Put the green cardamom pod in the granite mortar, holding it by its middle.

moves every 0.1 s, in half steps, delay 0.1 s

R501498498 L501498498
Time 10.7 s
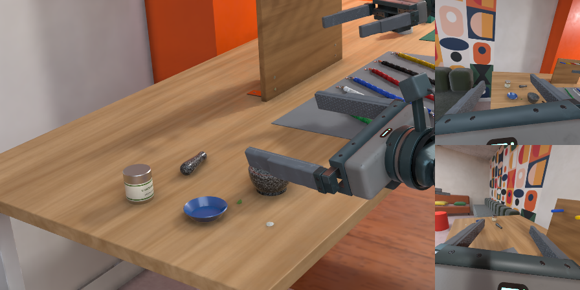C524 R556602624410507457458505590128e692629628 L513592463433507574571475566128e600652380

L501500503497502501500
L498502511492504502500
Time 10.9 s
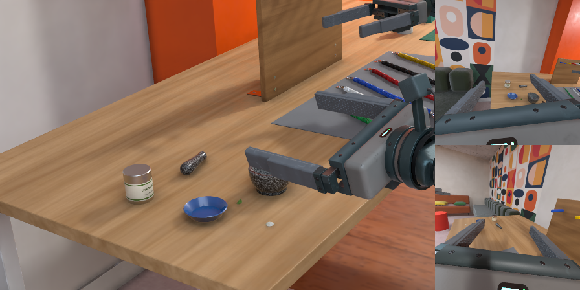C524 R556602624410507457458505590128e692629628 L513591463433507574571475566128e600652380

L497504521484510504500
L495506532475514506491
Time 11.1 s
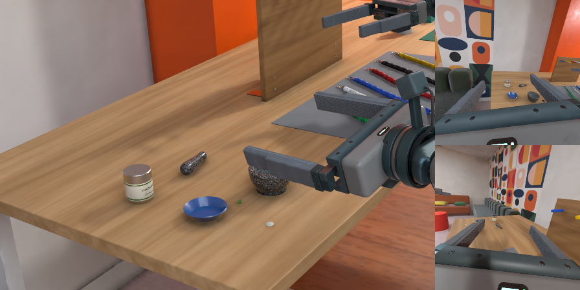C524 R556602624410507457458505590128e692629628 L512592465434509575572477566128e599652380

L491510541470518507500
L491512550465520507493
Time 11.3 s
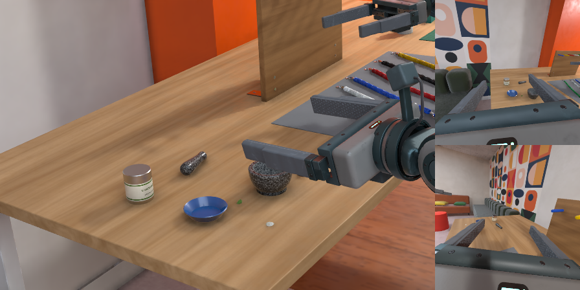C524 R556602624410507457458505590128e692629628 L512593468438514577575484564119e595649379

L490514552463522508500
L489516554460522508493
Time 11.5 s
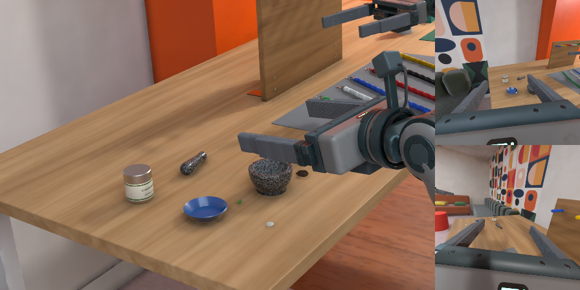C524 R556602624410507457458505590128e692629628 L510594473442521579580493560112e589644379

R504496498 L490518552460522508500
L490520552461522507492
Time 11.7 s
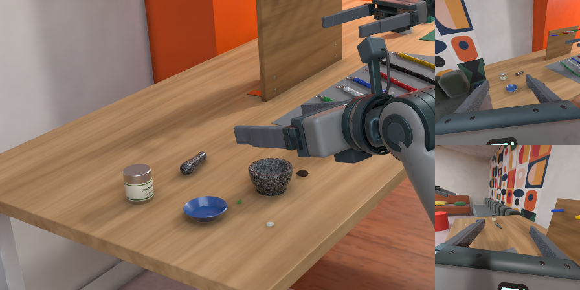C524 R556602624410507457458505590128e692629628 L509596478447529580584502555105e583639379

L490520552463522508500
L490520552462522510493
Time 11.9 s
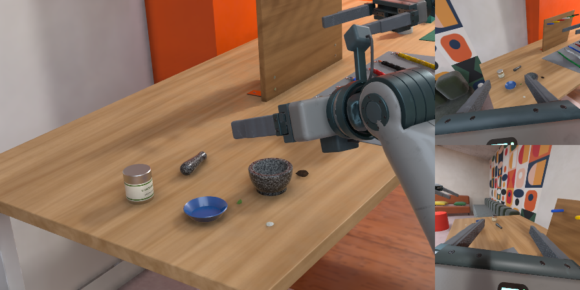C524 R556602624410507457458505590128e692629628 L508598483452538579587510548097e577634381

L490522552460522508500
L489524549460522508493
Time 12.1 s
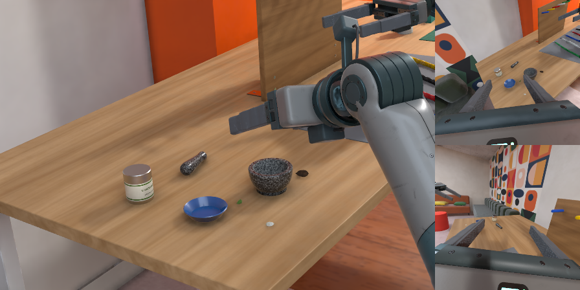C524 R556602624410507457458505590128e692629628 L507600488456546577590518540090e571629383

L489526549460522508500
L490526548462522510493
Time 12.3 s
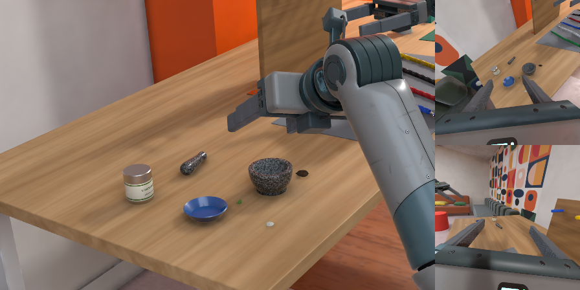C524 R556602624410507457458505590128e692629628 L505602493460554574592525531083e565623387

L492528549462522510500
L491528546461522507492
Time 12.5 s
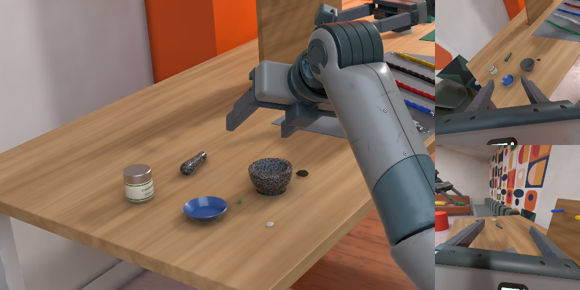C524 R556602624410507457458505590128e692629628 L504605497463562569593531521076e560618391

L491530546461522507500
L491530546460522508493
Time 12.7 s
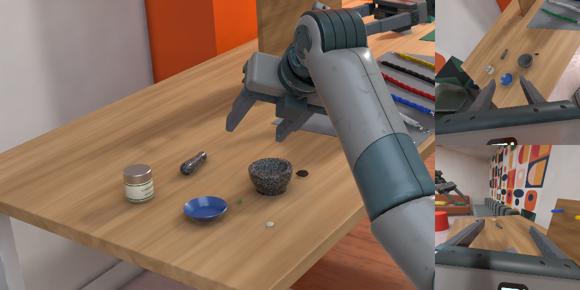C524 R556602624410507457458505590128e692629628 L503608502467569564593535511068e556613396

L489534545462522510500
L490532543461520507492
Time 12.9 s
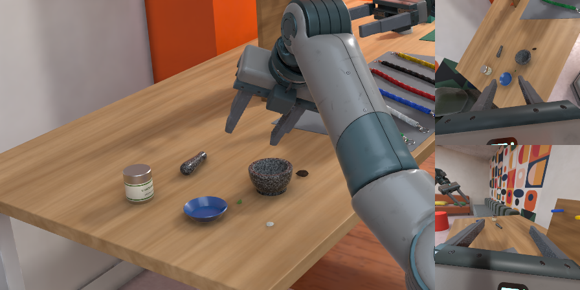C524 R556602624410507457458505590128e692629628 L502611506469576557593538499061e552608401

L492534540461520502500
L493532538461520500493
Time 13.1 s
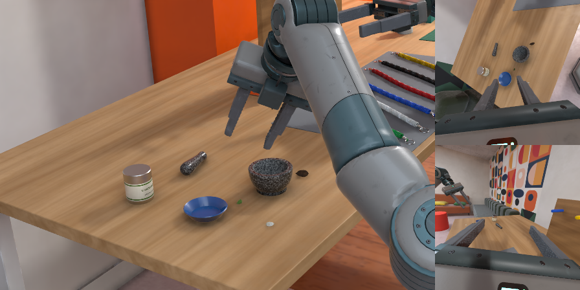C524 R556602624410507457458505590128e692629628 L501614510471582550592539489053e548604407

L494532534460520497500
L494532534459520494490
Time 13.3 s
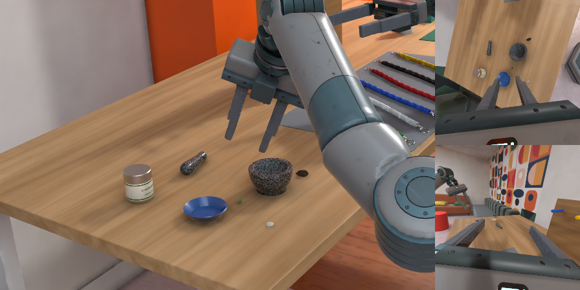C524 R556602624410507457458505590128e692629628 L500617514475588541591536478046e546599414

L493532531460520492500
L494534529460522492500e491460600
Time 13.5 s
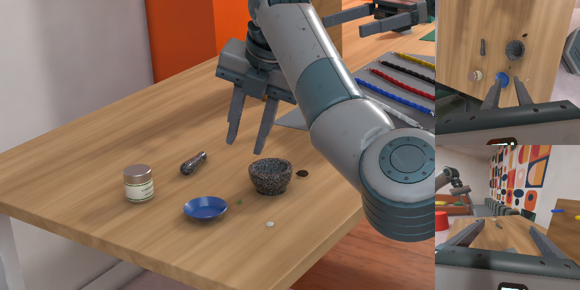C524 R556602624410507457458505590128e692629628 L500621517479593531590531468036e543594422

L494538529463522492500e496464603
L495546532464520490500
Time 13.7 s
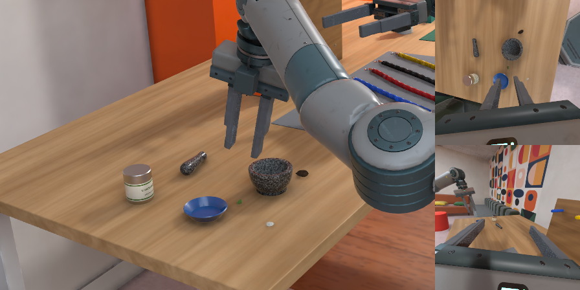C524 R556602624410507457458505590128e692629628 L499624520484597520588524459036e542590431

L494558534469514486500
L493568535476508481500
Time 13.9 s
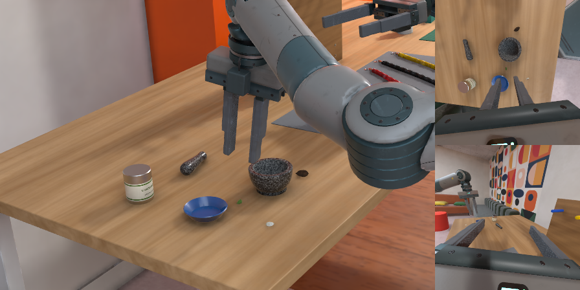C524 R556602624410507457458505590128e692629628 L498628523489599511586515451036e542587440

L494570529483502482500
L497562521491500488500
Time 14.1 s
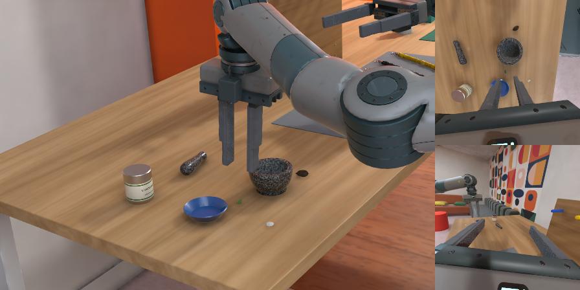C524 R556602624410507457458505590128e692629628 L497635526496600503585506448036e543585450

L498548511495500492500
L500536504
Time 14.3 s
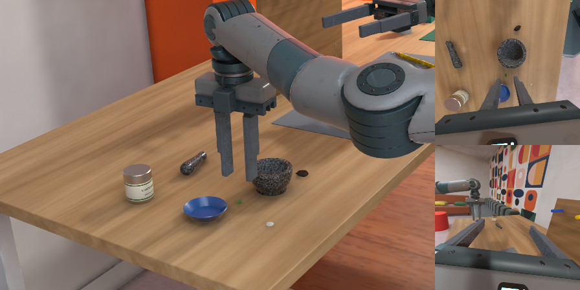C524 R556602624410507457458505590128e692629628 L497641528500600500586500448036e545585457

L501522503
hold
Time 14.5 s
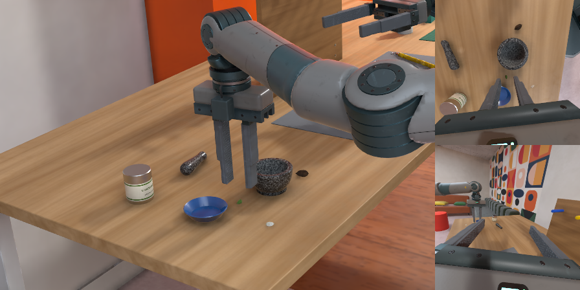C524 R556602624410507457458505590128e692629628 L497644528501600500585499448036e546586460

hold
hold
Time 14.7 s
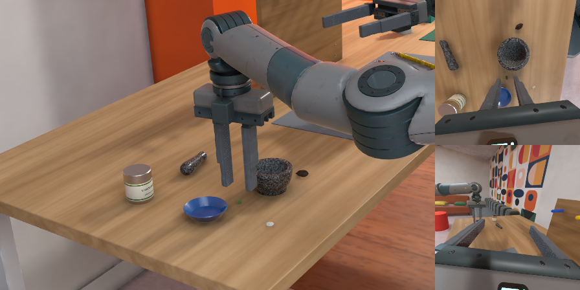C524 R556602624410507457458505590128e692629628 L497645529501600500585499448036e546587460

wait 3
L502496497
L505496496
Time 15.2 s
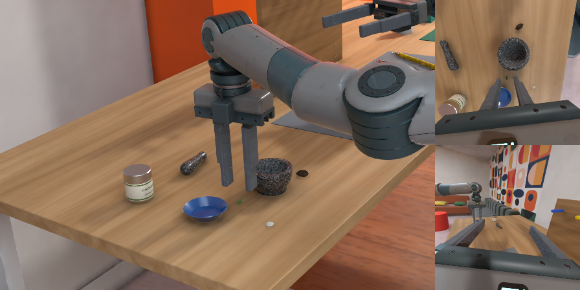C524 R556602624410507457458505590128e692629628 L497645529500600500585500448036e546587460

hold
hold
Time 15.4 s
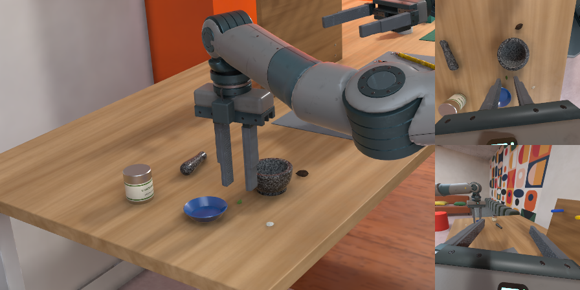C524 R556602624410507457458505590128e692629628 L497644529500600500585500448036e546587459

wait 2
L501500498500502500500
L501504498502504501497
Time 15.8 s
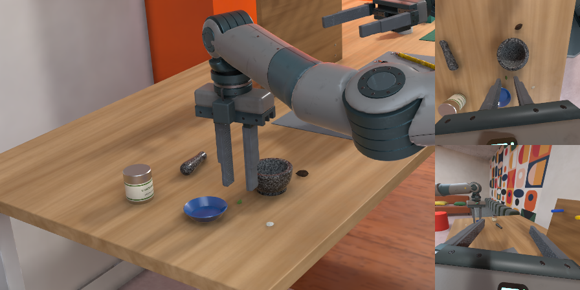C524 R556602624410507457458505590128e692629628 L497644528500600500585500448036e546587459

L501508498501506503500
L499510497499506502497
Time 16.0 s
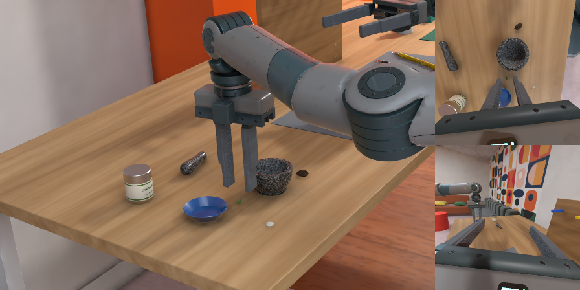C524 R556602624410507457458505590128e692629628 L497645529500600500585500447033e546587459

L498510499500506500500
L500508500500506500497
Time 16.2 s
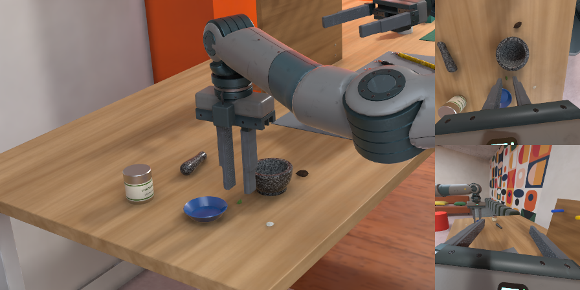C524 R556602624410507457458505590128e692629628 L497646528500600500584500445030e546588459

L500508500500506500500
L503508499502506501497
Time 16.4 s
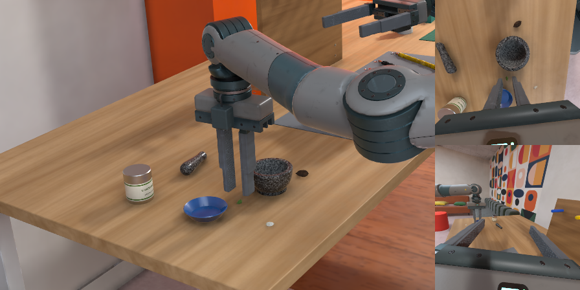C524 R556602624410507457458505590128e692629628 L497647529500600500583500444027e546588460

L501510498502506501500
L501510498500506500497
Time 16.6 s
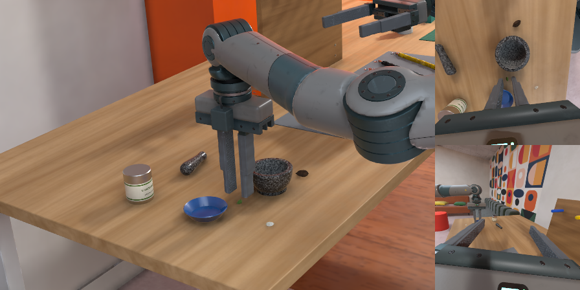C524 R556602624410507457458505590128e692629628 L496648529500600500582500442024e546588460

L501510498
L503510499500502500497
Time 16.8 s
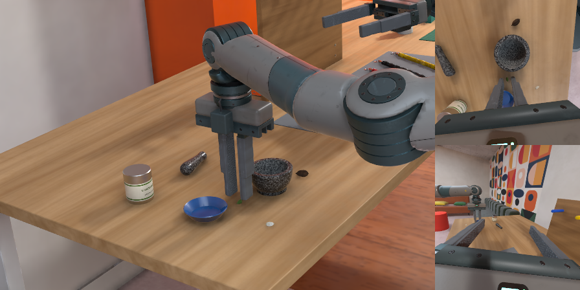C524 R556602624410507457458505590128e692629628 L496649529500600500580500441021e546589459

L504510498
L502508497502500501497
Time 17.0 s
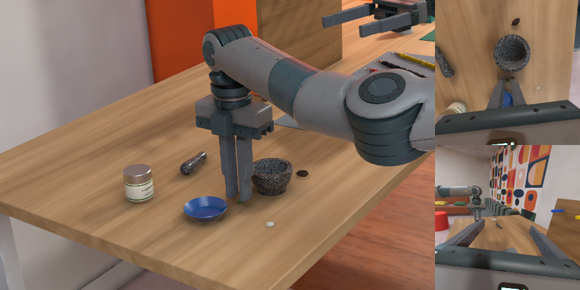C524 R556602624410507457458505590128e692629628 L496650529500600500580500440018e547589460

L501506498
L501506498
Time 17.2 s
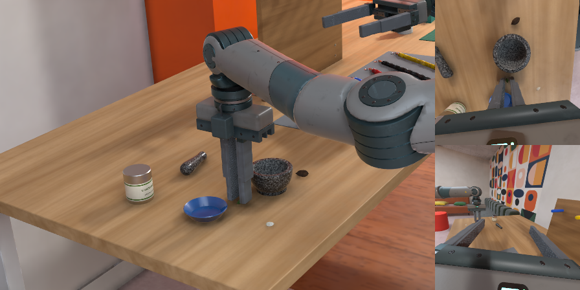C524 R556602624410507457458505590128e692629628 L496651529500600500580500440015e547590459

L503506499
L503506499
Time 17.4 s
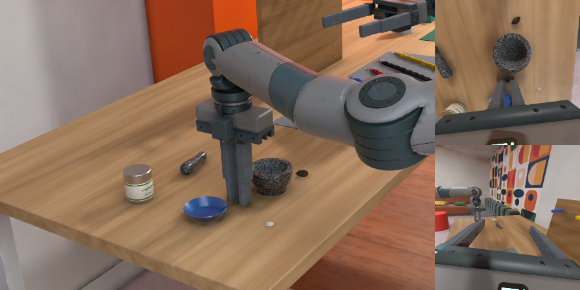C524 R556602624410507457458505590128e692629628 L496652529500600501580501440015e547590459

L502506497
L502506497
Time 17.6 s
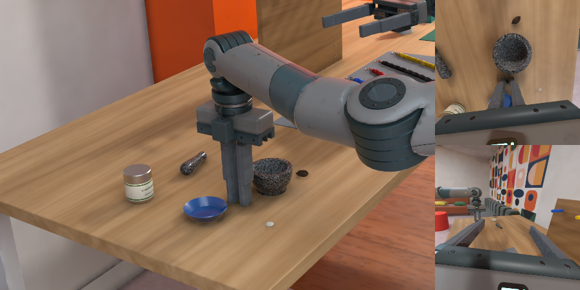C524 R556602624410507457458505590128e692629628 L496653529500600501580501440015e547591459

L502506497
L501498498
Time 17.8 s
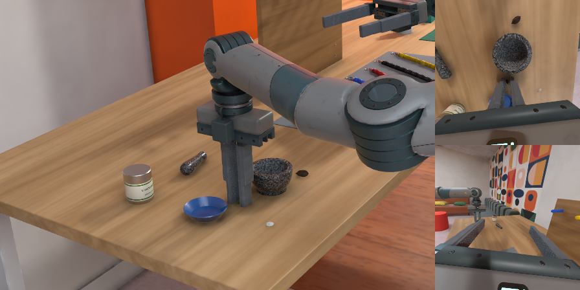C524 R556602624410507457458505590128e692629628 L496653529500600501580501440015e547591459

hold
hold
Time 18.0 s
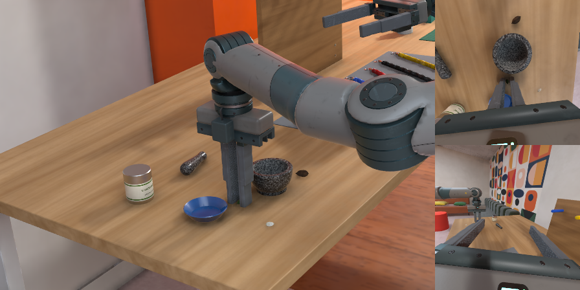C524 R556602624410507457458505590128e692629628 L496653529500600501580501440015e547591460

L502498497
hold
hold
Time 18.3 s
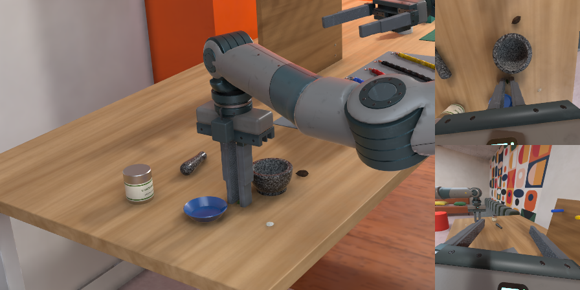C524 R556602624410507457458505590128e692629628 L496653529500600500580500440015e547591460

L502500497499500502497
hold
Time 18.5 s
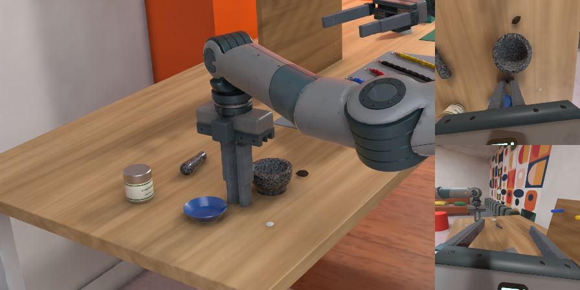C524 R556602624410507457458505590128e692629628 L496653529500600501580501440015e547591459

L501502498500500500497
hold
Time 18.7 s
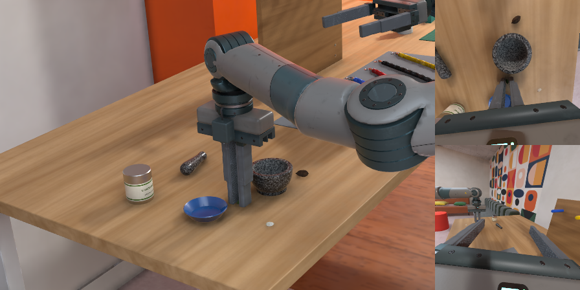C524 R556602624410507457458505590128e692629628 L496653529499600500580501440012e547591459

L501502498500500500497
hold
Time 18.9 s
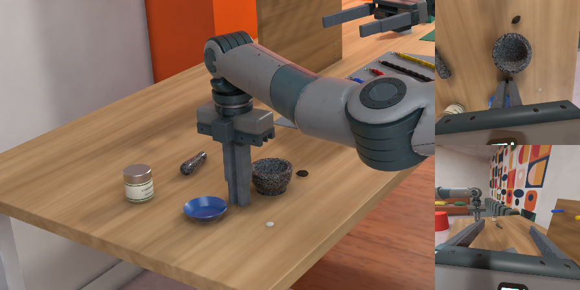C524 R556602624410507457458505590128e692629628 L496653529500600500580500440008e547591460

hold
hold
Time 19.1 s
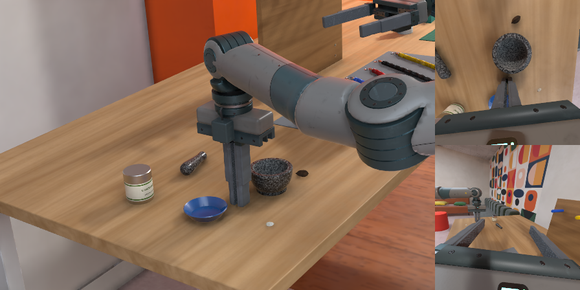C524 R556602624410507457458505590128e692629628 L496653529500600500580500440005e547591460

hold
L501490498500500500509
L503478499502500501500
L504456500506498506500
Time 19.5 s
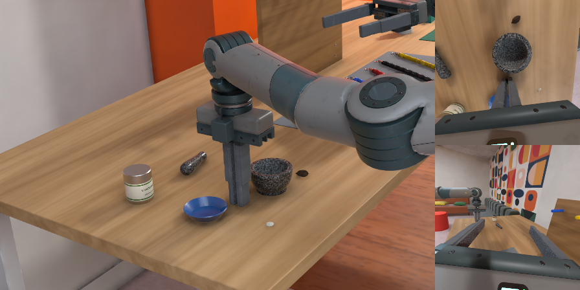C524 R556602624410507457458505590128e692629628 L496652529500600500580500440006e547591460

L508434502511494513500
L516414508518492520500
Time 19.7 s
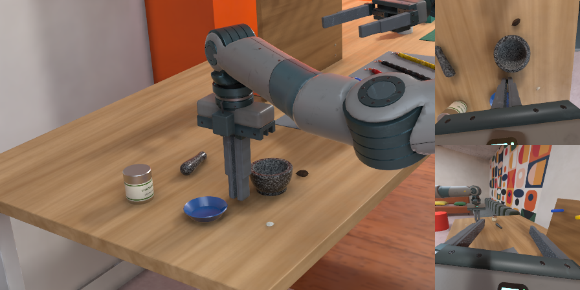C524 R556602624410507457458505590128e692629628 L496649529497600502581503441006e546590458

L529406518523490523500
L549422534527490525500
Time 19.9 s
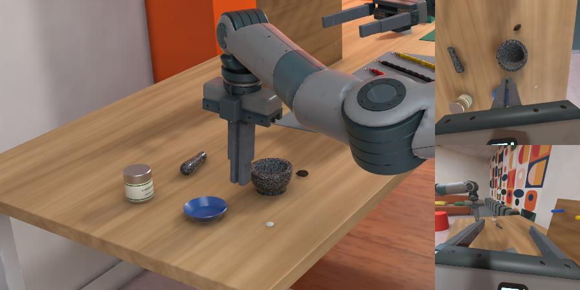C524 R556602624410507457458505590128e692629628 L498641530490599507582512444006e544588452

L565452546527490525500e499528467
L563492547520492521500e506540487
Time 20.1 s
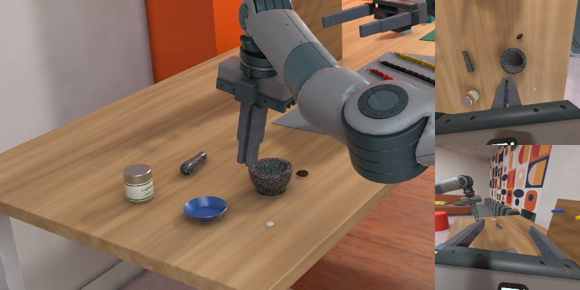C524 R556602624410507457458505590128e692629628 L502634533481597515582524448006e543588446

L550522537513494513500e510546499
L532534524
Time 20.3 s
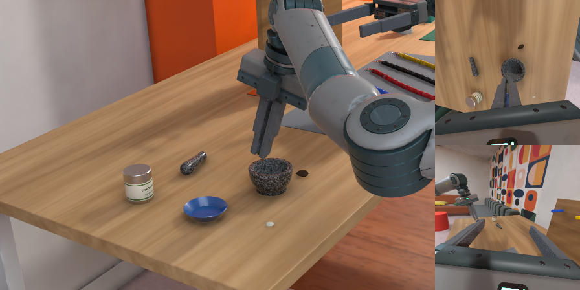C524 R556602624410507457458505590128e692629628 L508634538474595520581532452006e544592444

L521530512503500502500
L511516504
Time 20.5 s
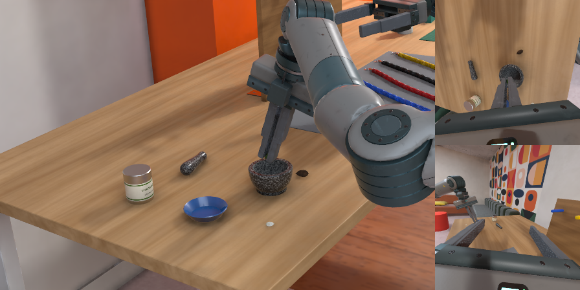C524 R556602624410507457458505590128e692629628 L510637540473594521581534453006e545595445

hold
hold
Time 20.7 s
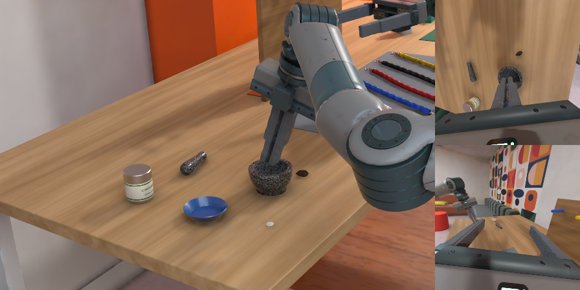C524 R556602624410507457458505590128e692629628 L511639540473594522581535453006e545597445

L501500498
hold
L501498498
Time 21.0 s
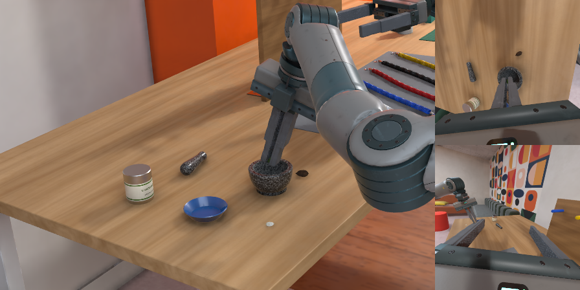C524 R556602624410507457458505590128e692629628 L511639540473594522581535453006e545597444

hold
L501500498
L497508501
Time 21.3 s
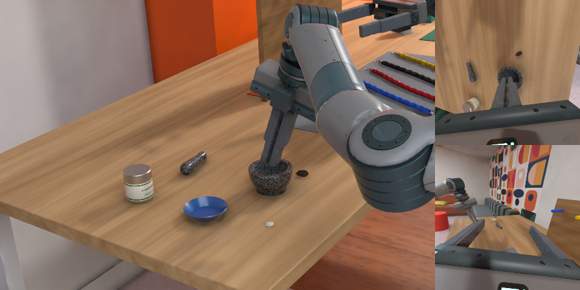C524 R556602624410507457458505590128e692629628 L511639540473594522581535453006e545597444

L495516501
L493524500
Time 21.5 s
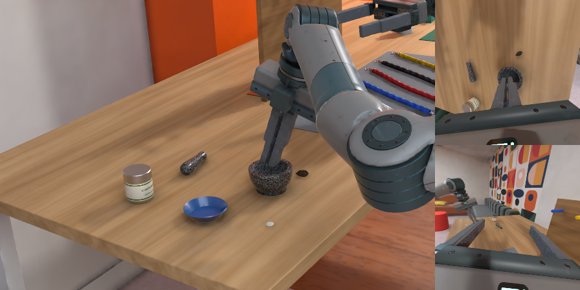C524 R556602624410507457458505590128e692629628 L511639540473594522581535453006e545597445

L496528500
L497528501
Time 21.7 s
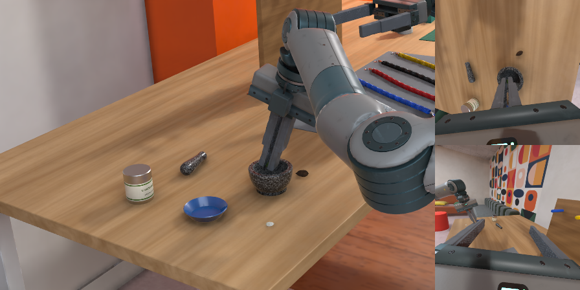C524 R556602624410507457458505590128e692629628 L510642541473594522581534453006e545598445

L498522499
L498516499
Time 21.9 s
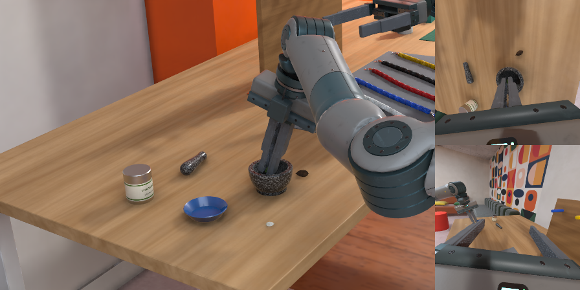C524 R556602624410507457458505590128e692629628 L509644541473594522581535453006e546600445

L501510498
L501506498
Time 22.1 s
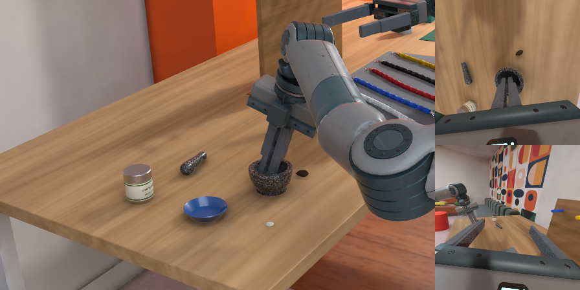C524 R556602624410507457458505590128e692629628 L509646541473594522581535453006e546601445

hold
hold
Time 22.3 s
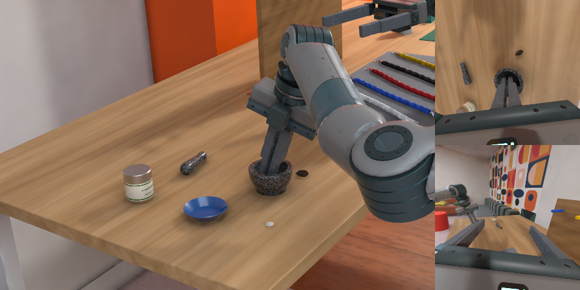C524 R556602624410507457458505590128e692629628 L509647541473594522581534453006e546601445

hold
L503498499500500500510
L503498499500500500504
hold
L501496498
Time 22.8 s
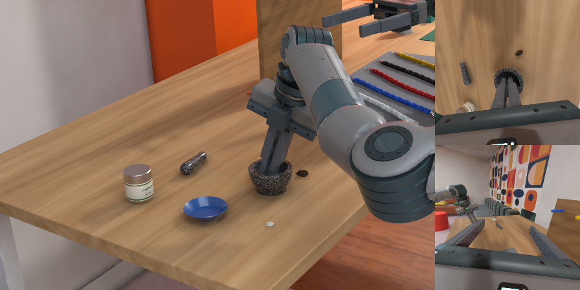C524 R556602624410507457458505590128e692629628 L509647541473594522581534453006e546601445

hold
hold
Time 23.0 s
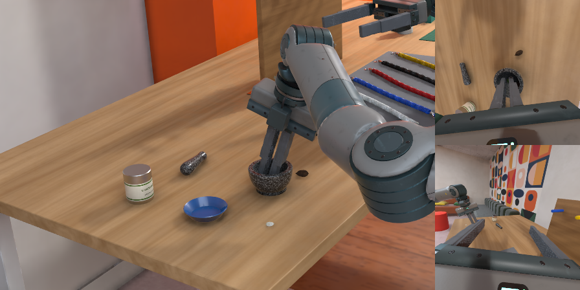C524 R556602624410507457458505590128e692629628 L509647541473594522581534453010e546601445

L502496497
L502490497
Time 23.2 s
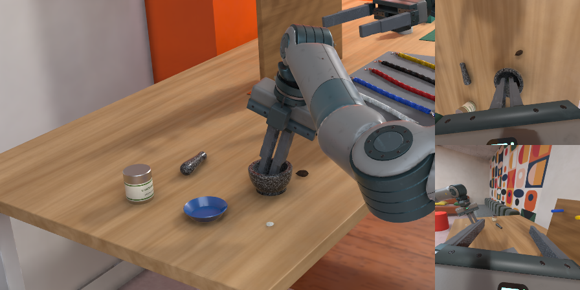C524 R556602624410507457458505590128e692629628 L509647541473594522581534453010e546601445

L505482496
L508464495
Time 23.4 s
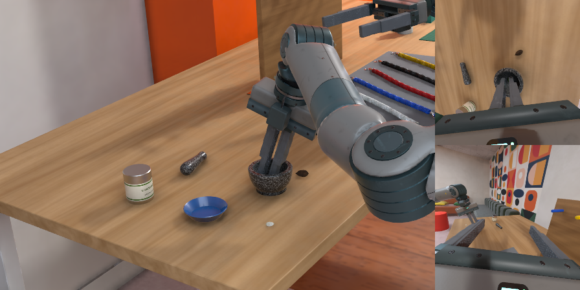C524 R556602624410507457458505590128e692629628 L509647541473594522581534453010e546601445

L509448494
L512426488
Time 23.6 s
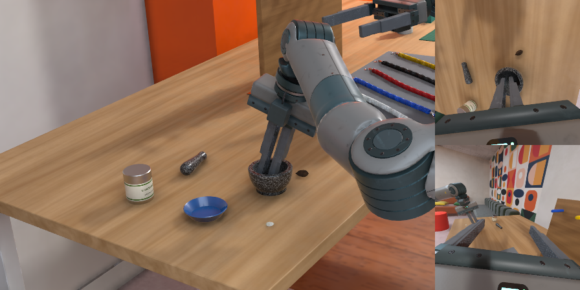C524 R556602624410507457458505590128e692629628 L509645541473594522581535453010e546600445

L515410486e490458501
L521404485
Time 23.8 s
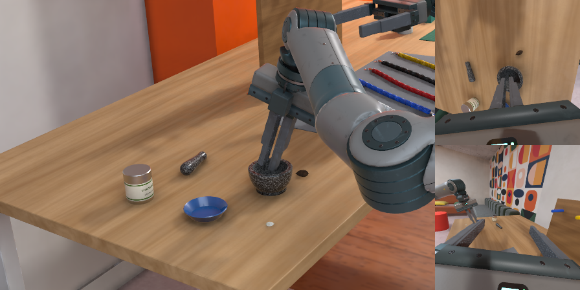C524 R556602624410507457458505590128e692629628 L510639540473594522581535453010e545596444

L522408483
L519424484
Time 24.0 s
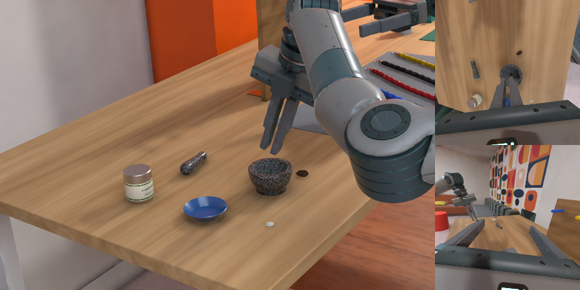C524 R556602624410507457458505590128e692629628 L512630539473594522581535453010e544592444

L515440486500500500540
L513460489
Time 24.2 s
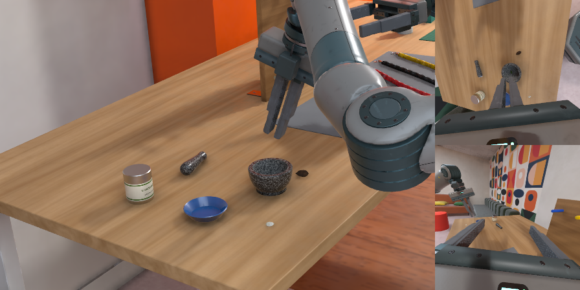C524 R556602624410507457458505590128e692629628 L513623537473594522581535453010e543588443

L510474492
L506486494
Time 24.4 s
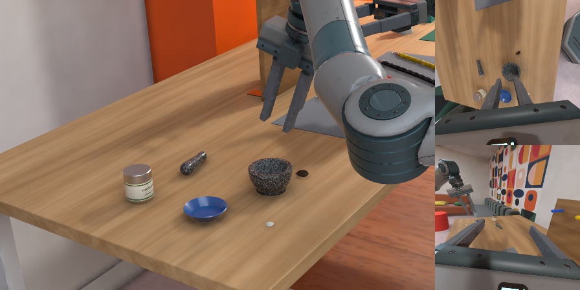C524 R556602624410507457458505590128e692629628 L514619537473594522581535453049e542586443

hold
hold
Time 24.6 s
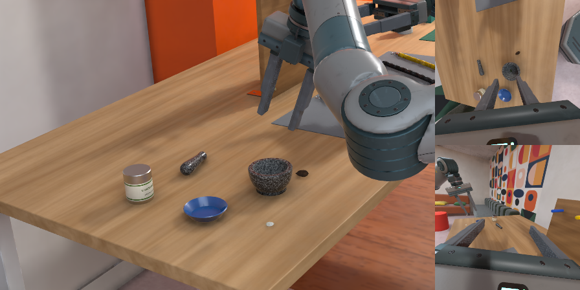C524 R556602624410507457458505590128e692629628 L515618536473594522581535453050e542585442

hold
hold
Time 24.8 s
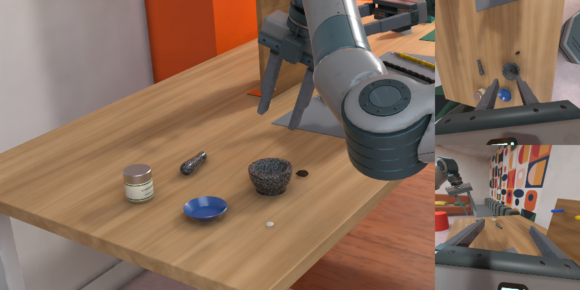C524 R556602624410507457458505590128e692629628 L515617536473594522581535453050e542585442

hold
hold
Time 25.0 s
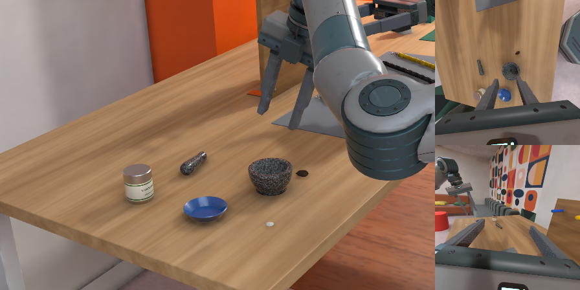C524 R556602624410507457458505590128e692629628 L515617536473594522581534453050e542585442

hold
hold
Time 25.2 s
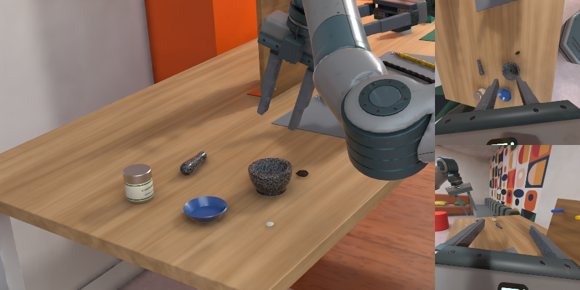C524 R556602624410507457458505590128e692629628 L515617536473594522581534453050e542585442

hold
hold
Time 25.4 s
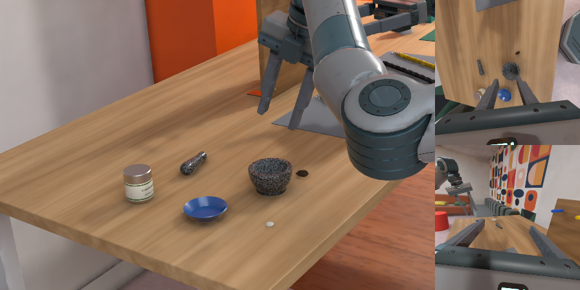C524 R556602624410507457458505590128e692629628 L515617536473594522581535453050e542585442

done
